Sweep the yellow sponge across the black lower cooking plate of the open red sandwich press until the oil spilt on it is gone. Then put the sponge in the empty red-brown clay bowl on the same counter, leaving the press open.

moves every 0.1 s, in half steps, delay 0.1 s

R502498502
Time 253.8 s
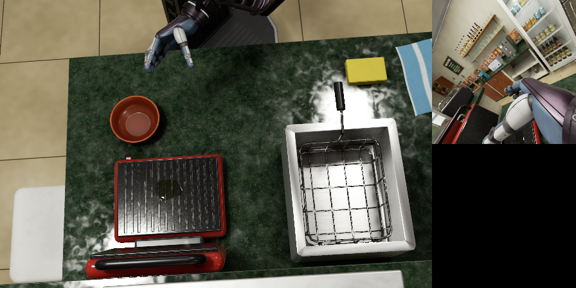C573 R459766377498512401402520504081t513490603i518589604m503590605r489590602l476588586e516809448

R506504499501496506500e488514500
R517510494502492514500e471538502
R530520486505486525500e447564503
R545530480507480535500e426578506
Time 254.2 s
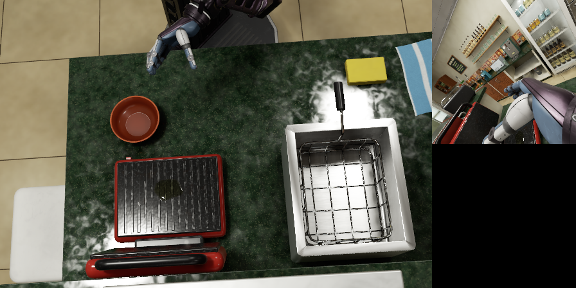C573 R463768376502514401401511500081t513490603i518589604m503590605r489590602l476588586e511816448

R556538475508474542500e413582512
R566546477510470546500e418574521
R573550480508466546500
R583554485506464545500e436554536
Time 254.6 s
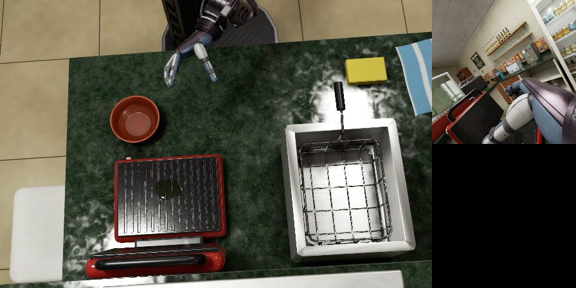C573 R475777371515523404404482480081t513490603i518589604m503590605r489590602l476588586e496830452

R592558493504460541500e419552529
R601564500503458539500e397548518
R606568509504454533500e386536504
R609568517502454527500e388522492
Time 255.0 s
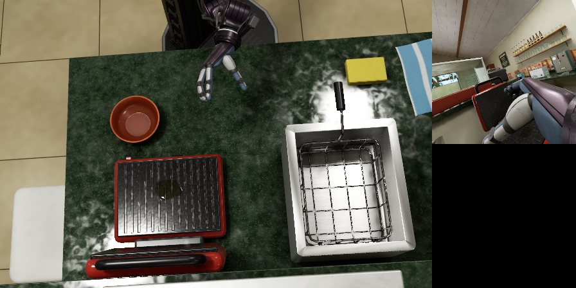C573 R495789370534532411421459455081t513490603i518589604m503590605r489590602l476588586e478839456

R611568528503454521500e417514499
R612566534504454517500e453510508
R614562540506454513500e478508515
R611558544507454509500e488506512
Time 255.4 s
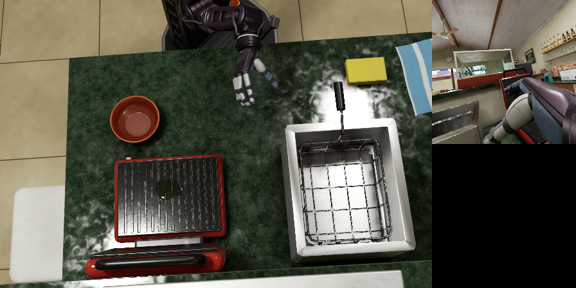C573 R517803376554540426444452433081t513490603i518589604m503590605r489590602l476588586e467841458

R612558550509454505500e495504509
R612554552512454504500
R611550556514456504500
R611548558516456502500
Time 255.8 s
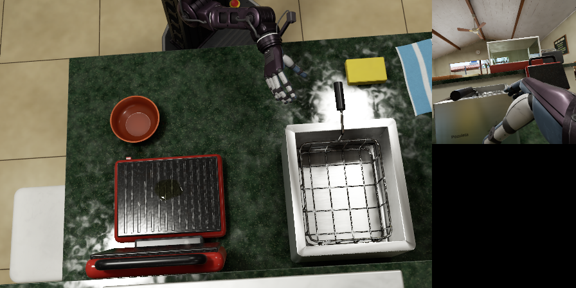C573 R540815386572547448469456416081t513490603i518589604m503590605r489590602l476588586e467842459

R611548560520458503500e522492487
R611546562522460505500e524486473
R610546564525464508500e530480462
R610548564529468510500e543478466
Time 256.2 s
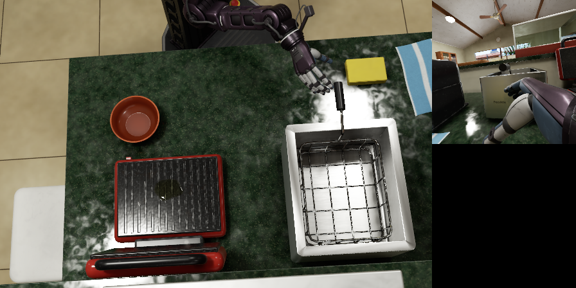C573 R562826399580555476494468405081t513490603i518589604m503590605r489590602l476588586e472840456

R605550559531472512500e551472465
R598556552532478519500e556466461
R577556539529484520500e550464459
R554548522524492519500e541466463
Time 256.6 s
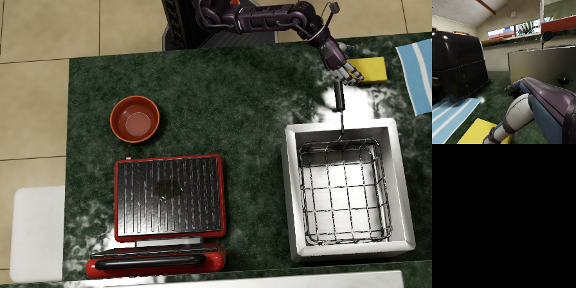C573 R580838410575566501511489401081t513490603i518589604m503590605r489590602l476588586e482834449

R529532510514496514500e526474473
R512512504e514486486
R504500503502500502500
hold
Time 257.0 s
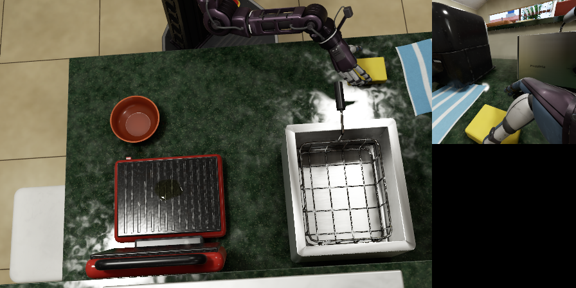C573 R584843411571570507513497401081t513490603i518589604m503590605r489590602l476588586e486831446

hold
hold
hold
hold
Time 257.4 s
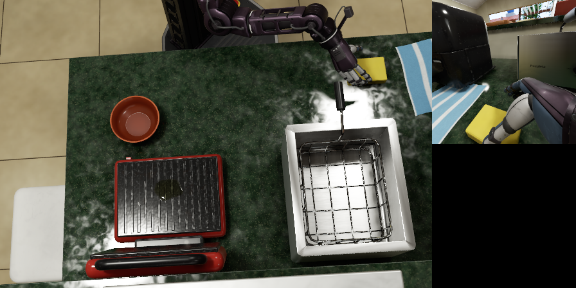C573 R584842411571571507513497401081t513490603i518589604m503590605r489590602l476588586e486831446

R501496504
hold
hold
hold
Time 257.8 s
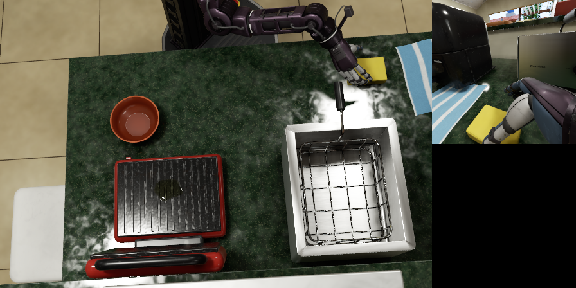C573 R584842411571571507513497401081t513490603i518589604m503590605r489590602l476588586e486831446

hold
Rr500498500
Ri501500500m501500500r500479500l501492504
Ri502500500r501454487l503466504
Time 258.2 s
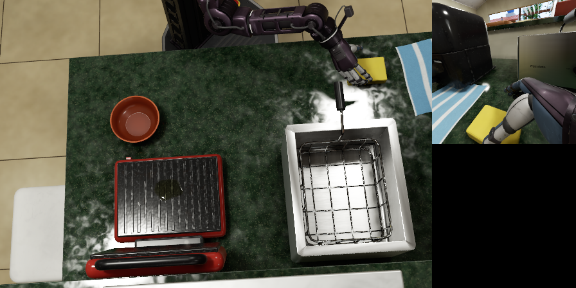C573 R584842411571570507513497401081t513490603i518589604m504590605r489583603l477586587e486831446

Rm502500500r502451465l506448486
Rr502469455l505458464
Rr501491471l502481464
Rr500499488l500498481
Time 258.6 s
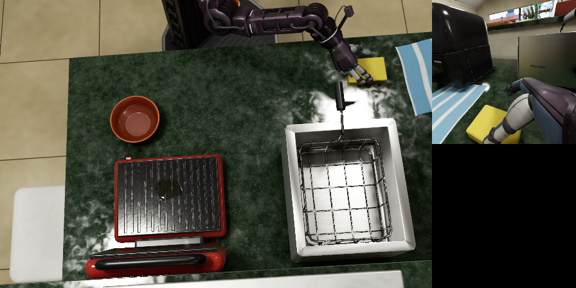C573 R584842411571570507513497401081t513490603i520589604m505590605r492534560l482532558e486831446

Rr500500496l500500495
R501504504r500500498l501500498
R505522509r500500498
R508542513500498500500t500501500i500497501r500500499l500501497e497504504
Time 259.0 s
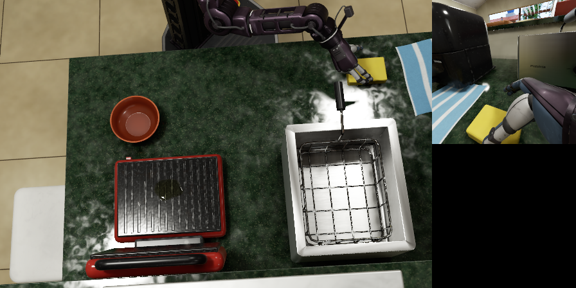C573 R585843412571570507513497401081t513489603i520589604m505590605r491534556l482532552e486831446

R512552514t500506502i500495502m500497501r500500499l500500497e499504506
R513550510t500502501i500498501m500497500l500500498
R513544508
R511534506
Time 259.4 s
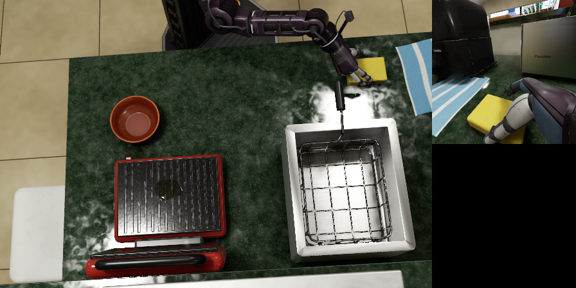C573 R587853413571570508514497401081t513492604i520586605m505587605r491534555l482533550e487832448

R507518505
Rr500500501
R502504502
Rt500506501i500494500m500493500
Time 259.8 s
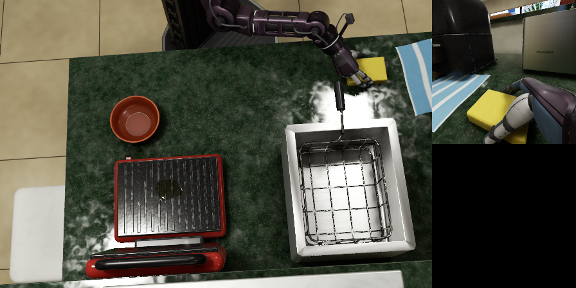C573 R588855414570571507514497401081t513492604i520586605m505587605r491534555l482533550e488833449

Rt500513500i500490500m500488500
Rt500512500i500490500m500488500
Rt500502500i500501500m500499500
Rt500509500i500496500m500495499r500500499l500500499
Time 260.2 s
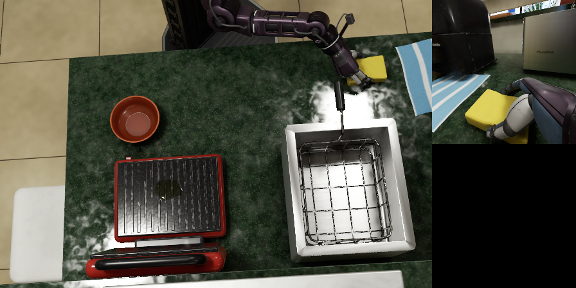C573 R588856413570571507514496401064t513501605i520578606m506578605r491534555l482533550e488832449

Rt500516500i500491500m500491499r500500498l501500498
Rt500517499m499490499r500500498
Rt500515499i499492500m499491500r500500498l501500498
Rt500513499i499492500m499491500r500500498l500500498
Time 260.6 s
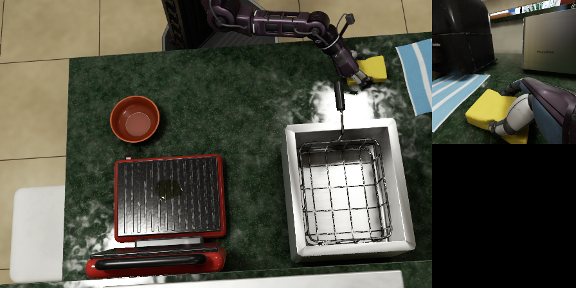C573 R588856413570571507514496401050t514511605i520573606m505573605r492534553l483533548e488832449

Rt500508499r500500498
Rt499505499m500494499r500500498l500500498
Rt499502500i500497500r500500498
R496488501500504498500t499502500m500496500r500501498l500501499
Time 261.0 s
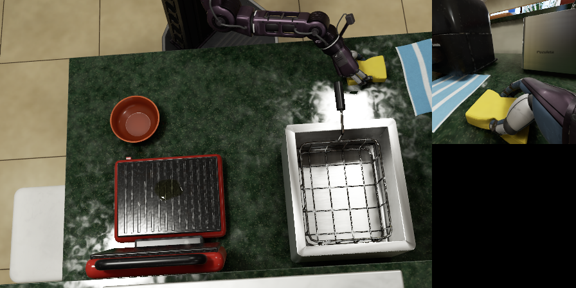C573 R588856413570571507514496401047t513510605i520570606m505570605r492534551l482533545e488832449

R484468496501512492500m500497500r500501500l500501500e488504496
R460454482501522490500t500503500i500498500r500501501l500501501e471508494
R430450464501532490500r500500502l500500502e454512494
R406458451499536492500i500499500m500498500r500500502e444516498
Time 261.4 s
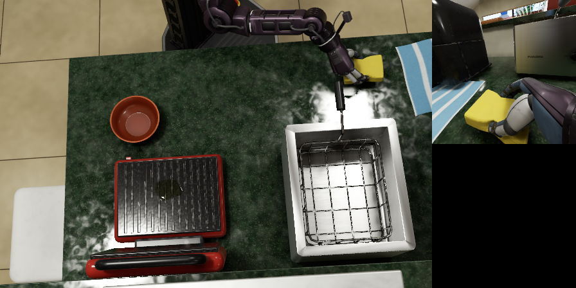C573 R581848409574567498501497400050t513507605i520570606m505570606r492534551l482534546e483834448

R393468443499536496500t499504500r500500502l501499502e436516497
R385476440498536498500e434512497
R384482437498536500500r500500501e434508495
R384484437498536500500t500504500r500500501l500500501e436504495
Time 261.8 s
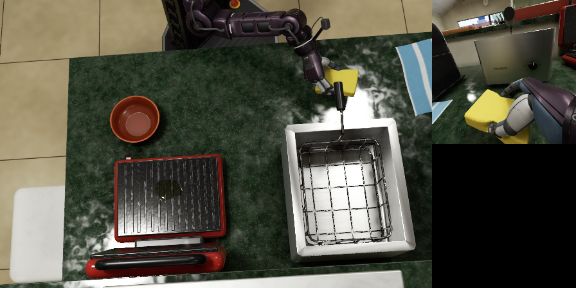C573 R559843397573565480476497403052t512507605i520571606m506571606r492534553l482533548e470836448

R382486435496536501500e438502493
R382486437495536503500e440498494
R386484436495534503500e453502504
R392484436497532504500e477512523
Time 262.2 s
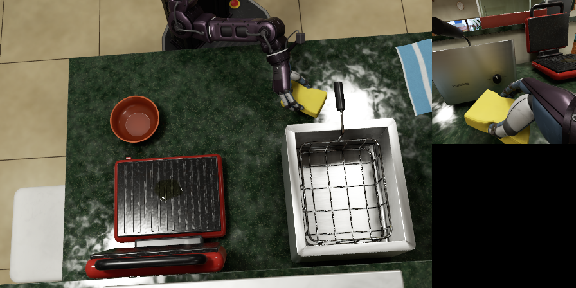C573 R535840384566565462454494411052t512506605i520571606m506571606r492534554l482533549e458837447

R400486438497532504500e501520536
R416488448497528504500e515518536
R439490461497520504500e518512527
R463494477498512502500e520508519
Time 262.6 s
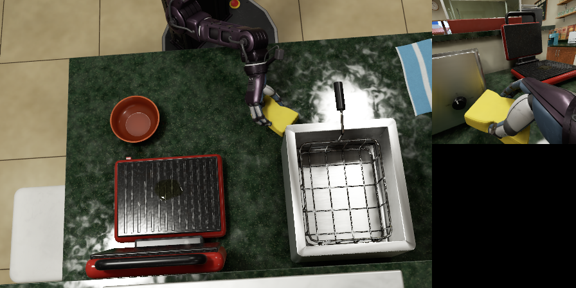C573 R517838372556566450439492421052t512506605i520571606m506571606r492534554l482533549e459840453

R482498487e516508514
R495500495498504500500e513504510
R500498500r500500501e508502503
hold
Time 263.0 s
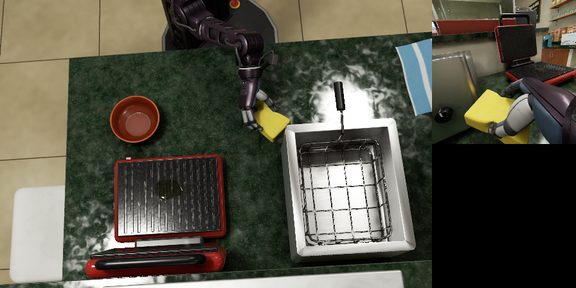C573 R515837370555565447437491423052t512506605i520571606m506571606r492534554l482533549e462841455

hold
hold
R482494485500506502500
R461490464500514502500e511496491
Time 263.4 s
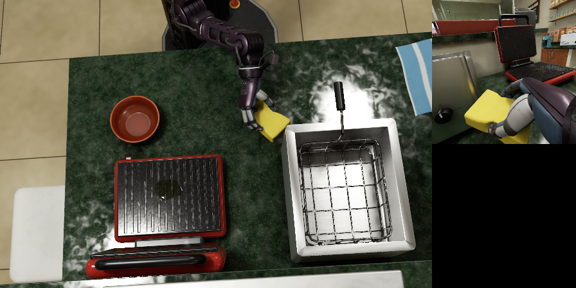C573 R514837370554565447436491424053t512506605i520571606m506571606r492534555l482533549e462841455

R435484443500524502500e520492487
R425480433500530500500e529490482
R415478428498532500500e528486474
R411480427500532500500
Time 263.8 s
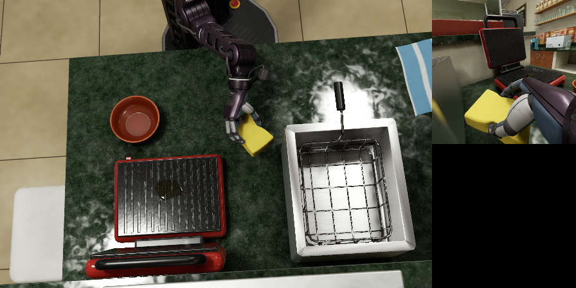C573 R499834357543565438423491436053t512506605i520571606m506571606r492534555l482533549e466839451

R409484429502534500500
R407486428502536500500
R407498430506536499500
R410508435508534497500e494460445
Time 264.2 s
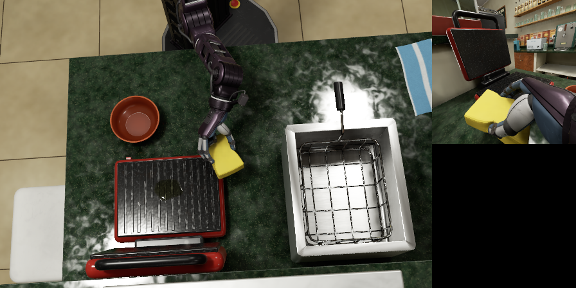C573 R480832342529567431411492455053t512506605i520571606m506571606r492534555l482533549e468833442

R423524445510528497500
R437536457508520497500
R456544468506512499500
R463540475
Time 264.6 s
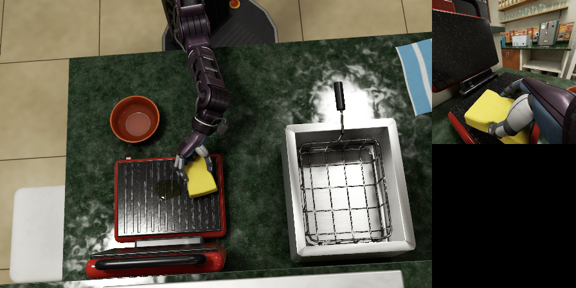C573 R467839332520571432405497469053t512506605i520571606m506571606r492534555l482533549e466827434

R459524478
R448512481
R429506476
R415506470
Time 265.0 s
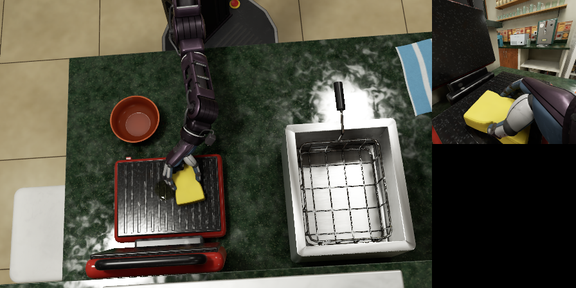C573 R457841328519571432405496470053t514505605i520571606m506571606r492534554l482533549e462824431

R406504467
R410504467
R419502471
R440502480
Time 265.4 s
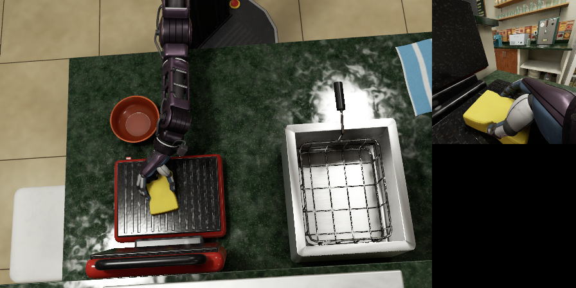C573 R440842321519571432405497470053t514505605i520571606m505571606r492534554l482533549e453818426

R485504494
R531504506
R570504518
R592504523e538526517
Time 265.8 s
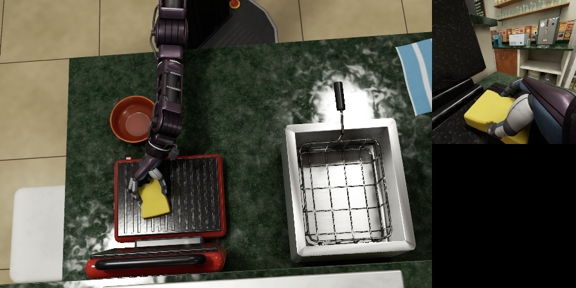C573 R442841321519571432405496470054t513505605i520571606m506571606r492534555l482533549e455819426

R604506525
R604506525
R592504523
R570504516
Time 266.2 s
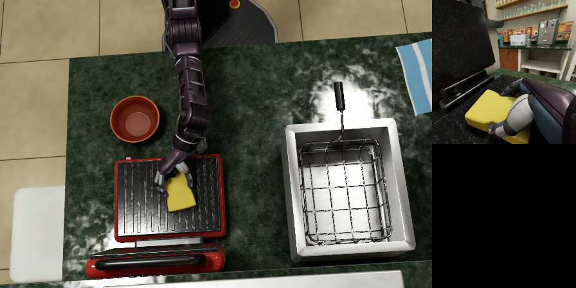C573 R460841325519571432405496470053t513506605i520572606m506572606r492534555l482533549e463823429

R524506501
R478506487
R441504476
R420504467
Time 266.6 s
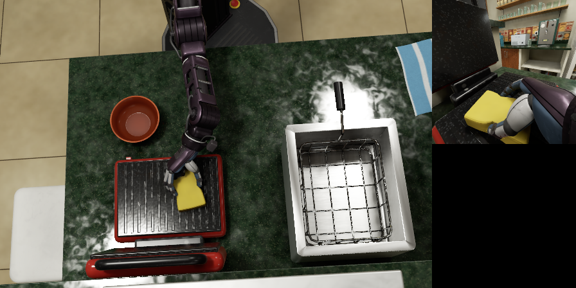C573 R458841324519571432405496470053t513505605i520571606m506571606r492534554l482533549e463821428

R408504461
R408504463
R422504469
R443504478
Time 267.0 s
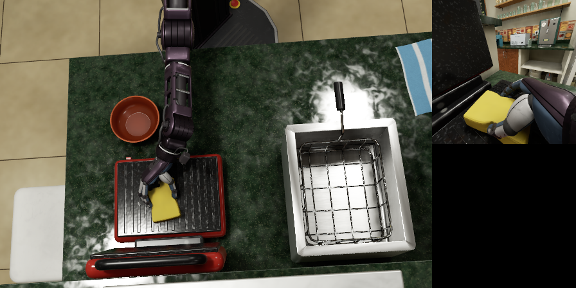C573 R441842316519571432405496470053t514505605i520571606m506571606r492534554l482533549e456813421

R489502494
R537504511
R578504523
R601504530
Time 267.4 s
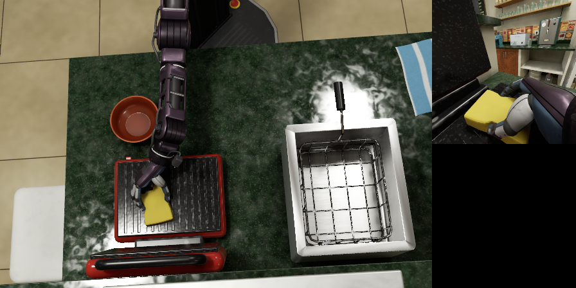C573 R444841317519571432405496470054t513506605i520572606m506572606r492534555l482533549e457814422

R614506534
R614506534
R601506528e544518518
R582506523
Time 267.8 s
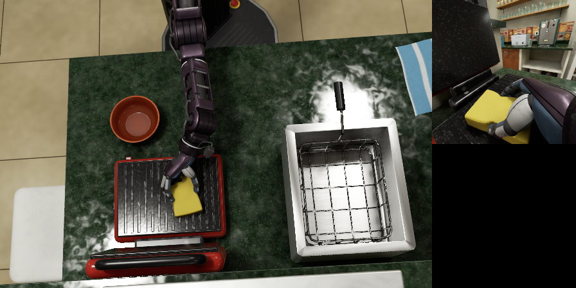C573 R464841322519571432405496470053t513506605i520572606m506572606r492534555l482533549e467819426

R550506515
R525504508
hold
hold
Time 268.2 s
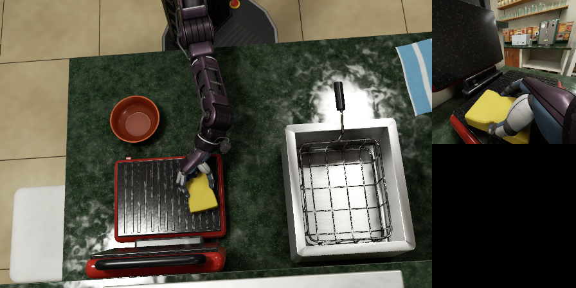C573 R470841324519571432405496470053t512506605i520572606m506572606r492534555l482533549e470820427

hold
R498484512495496495500
R487464524489492492500
R461452549485490492500
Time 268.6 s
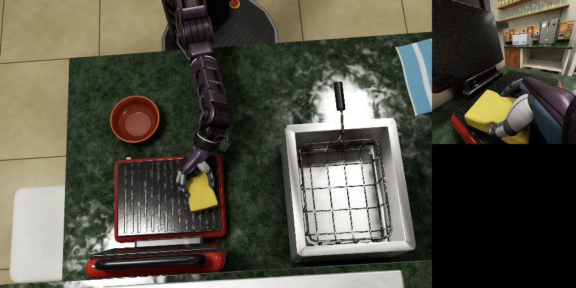C573 R469838325522569431406497467053t512506605i520572606m506572606r492534555l482533549e468823430

R435452572487492494500
R415464591
R407478600496498499500e419548576
R407490604500498502500e416542581
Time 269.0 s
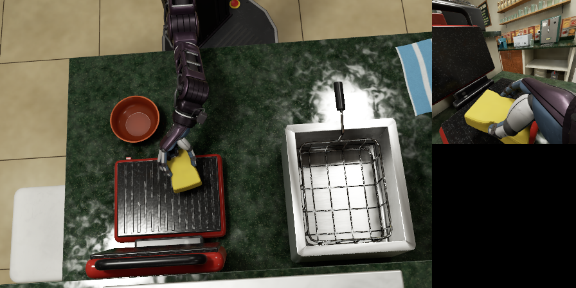C573 R454831341526563427407498464053t512506605i520572606m506572606r492534555l482533549e455834443

R408494606501498504500e419534586
R408498608503500505500e427526589
R410502607505500505500e431518589
R415508603507498507500e433510590
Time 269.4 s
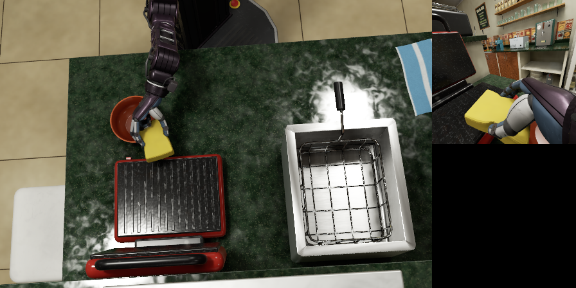C573 R436831362525565429407496463053t512506605i520571606m506572606r492534555l482533549e440839460

R422512594509496507500e438502586
R444516567512492504500
R468520538512488502500
R488516516508490501500
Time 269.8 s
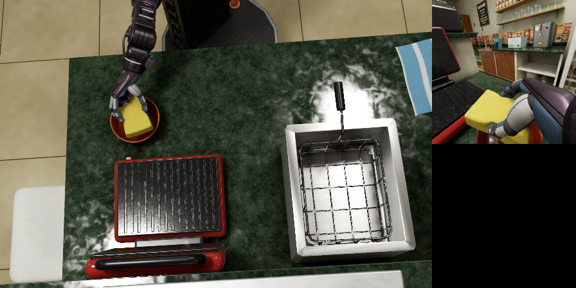C573 R424834376527571435409496458053t512506605i520571606m506572606r492534555l482533549e430839474

R497510508504494501500
hold
hold
hold
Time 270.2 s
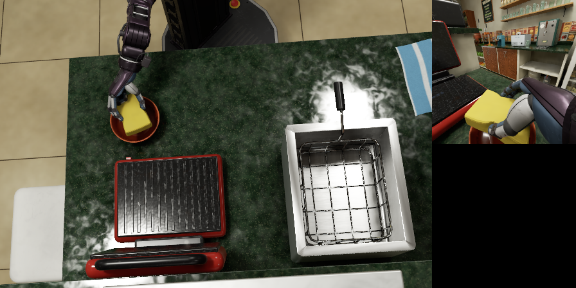C573 R423835377529572437410497456053t512506605i520571606m506572606r492534555l482533549e428839475

hold
hold
R502500498
hold
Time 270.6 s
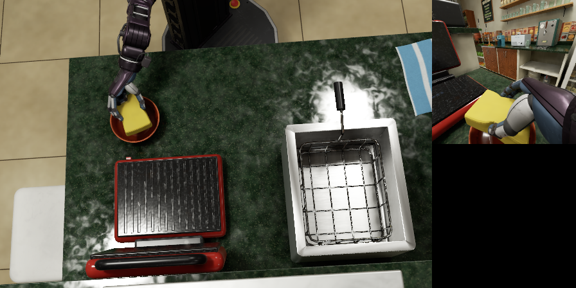C573 R423835377529572437410497456053t512506605i520571606m506572606r492534555l482533549e428839475

hold
hold
R504520501506500503500
R504542501511500506500
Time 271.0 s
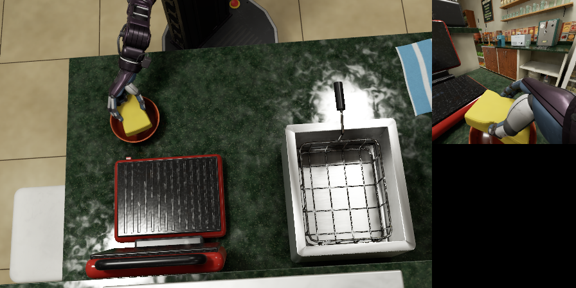C573 R423837377528573437410497456053t512506605i520571606m506572606r492534555l482533549e428839475

R504552501513500508500
R504546501511502506500
R502540500509502505500
R502534500508500503500
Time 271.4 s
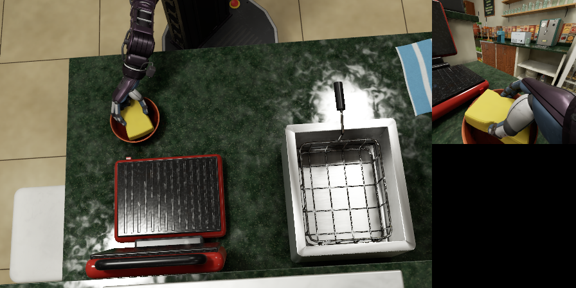C573 R423846377525579443410497456053t513506605i520572606m506572606r492534555l482533549e430840475

R502522502
R502510502
hold
hold
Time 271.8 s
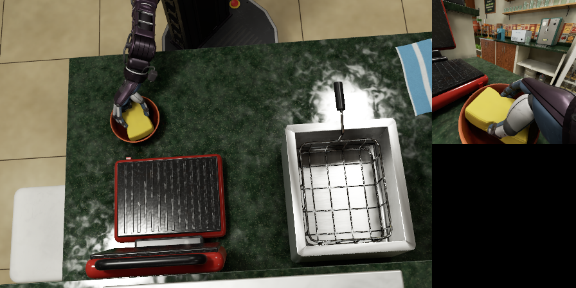C573 R423849377525580445410497456053t513506605i520572606m506572606r492534555l482533549e431840476

hold
Rt500503500i500499500m500498499
Rt499497501i500505501m500504500l500500501
Rt499490500i500512500m500511500
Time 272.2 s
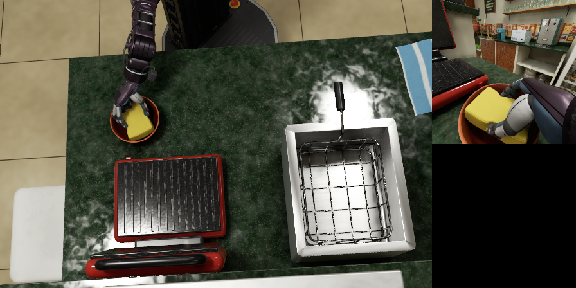C573 R423849377525580445410497456058t513504605i520574606m506574606r492534555l482533549e431840476

Rt499490499i500512499m500512499r500500501
Rt500492499i500509499m499510499
Rt500494499i500503500m500504500r500499501
Rt500498500m500501500
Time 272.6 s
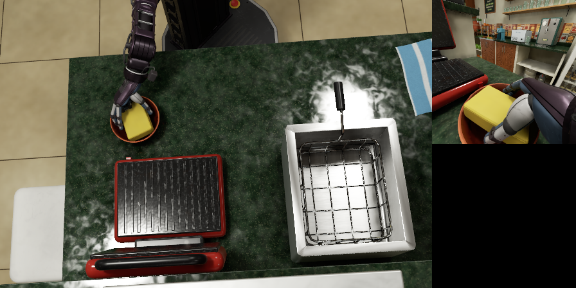C573 R423849377525580445410497456081t513492604i520587605m505587605r492534556l482533550e431840476

Rt500501500
R504488501
R504470501e487492490
R502452502498500500500e484490488
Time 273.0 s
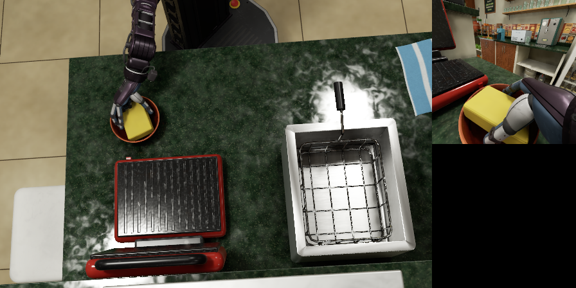C573 R424847377525580445410497456080t513493604i520584606m505586605r492533556l482533550e430839475

R499442506494500499500e483490490
R494434511487500494500e488494500
R491426519479500489500e488498512
R491430523477500489500
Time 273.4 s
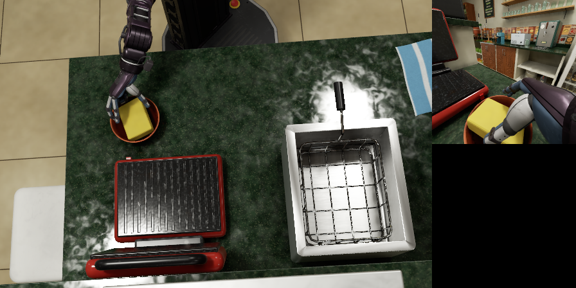C573 R422834379528574439410497456080t513493604i520584606m505586605r492533556l482533550e427838475

R493442521479498491500
R496462514485498494500
R499482506492500497500
hold
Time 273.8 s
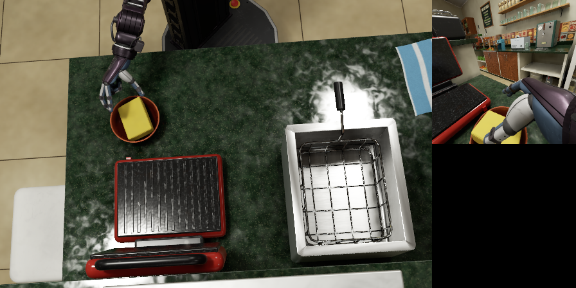C573 R421826382531566432410496456080t513493604i520584606m505586605r492533556l482533550e426838478

hold
hold
hold
hold
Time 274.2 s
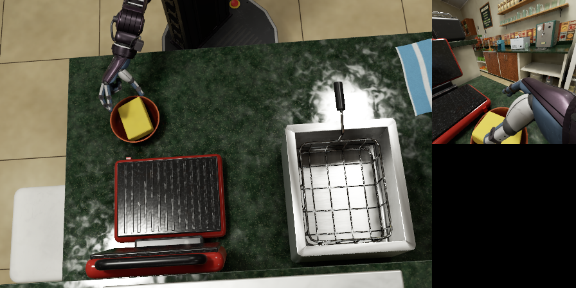C573 R421826381531566431410496456080t513493604i520584606m505586605r492533556l482533550e427838478

hold
hold
hold
hold
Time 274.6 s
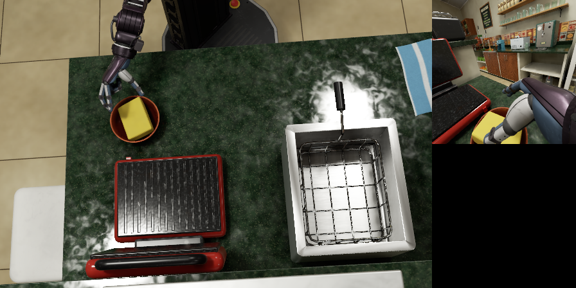C573 R421826381531566431410496456080t513493604i520584606m505586605r492533556l482533550e427838478

hold
hold
hold
hold
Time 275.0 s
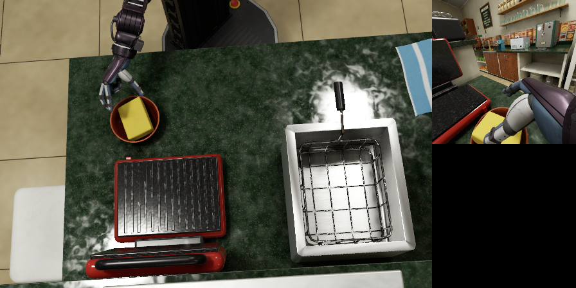C573 R421826381531566431410496456080t513493604i520584606m505586605r492533556l482533550e427838478

hold
hold
hold
hold
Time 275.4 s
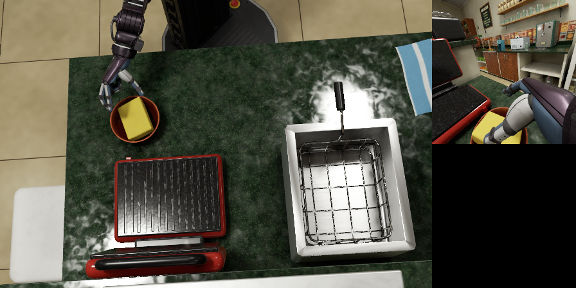C573 R421826381531566431410496456080t513493604i520584606m505586605r492533556l482533550e427838478

done
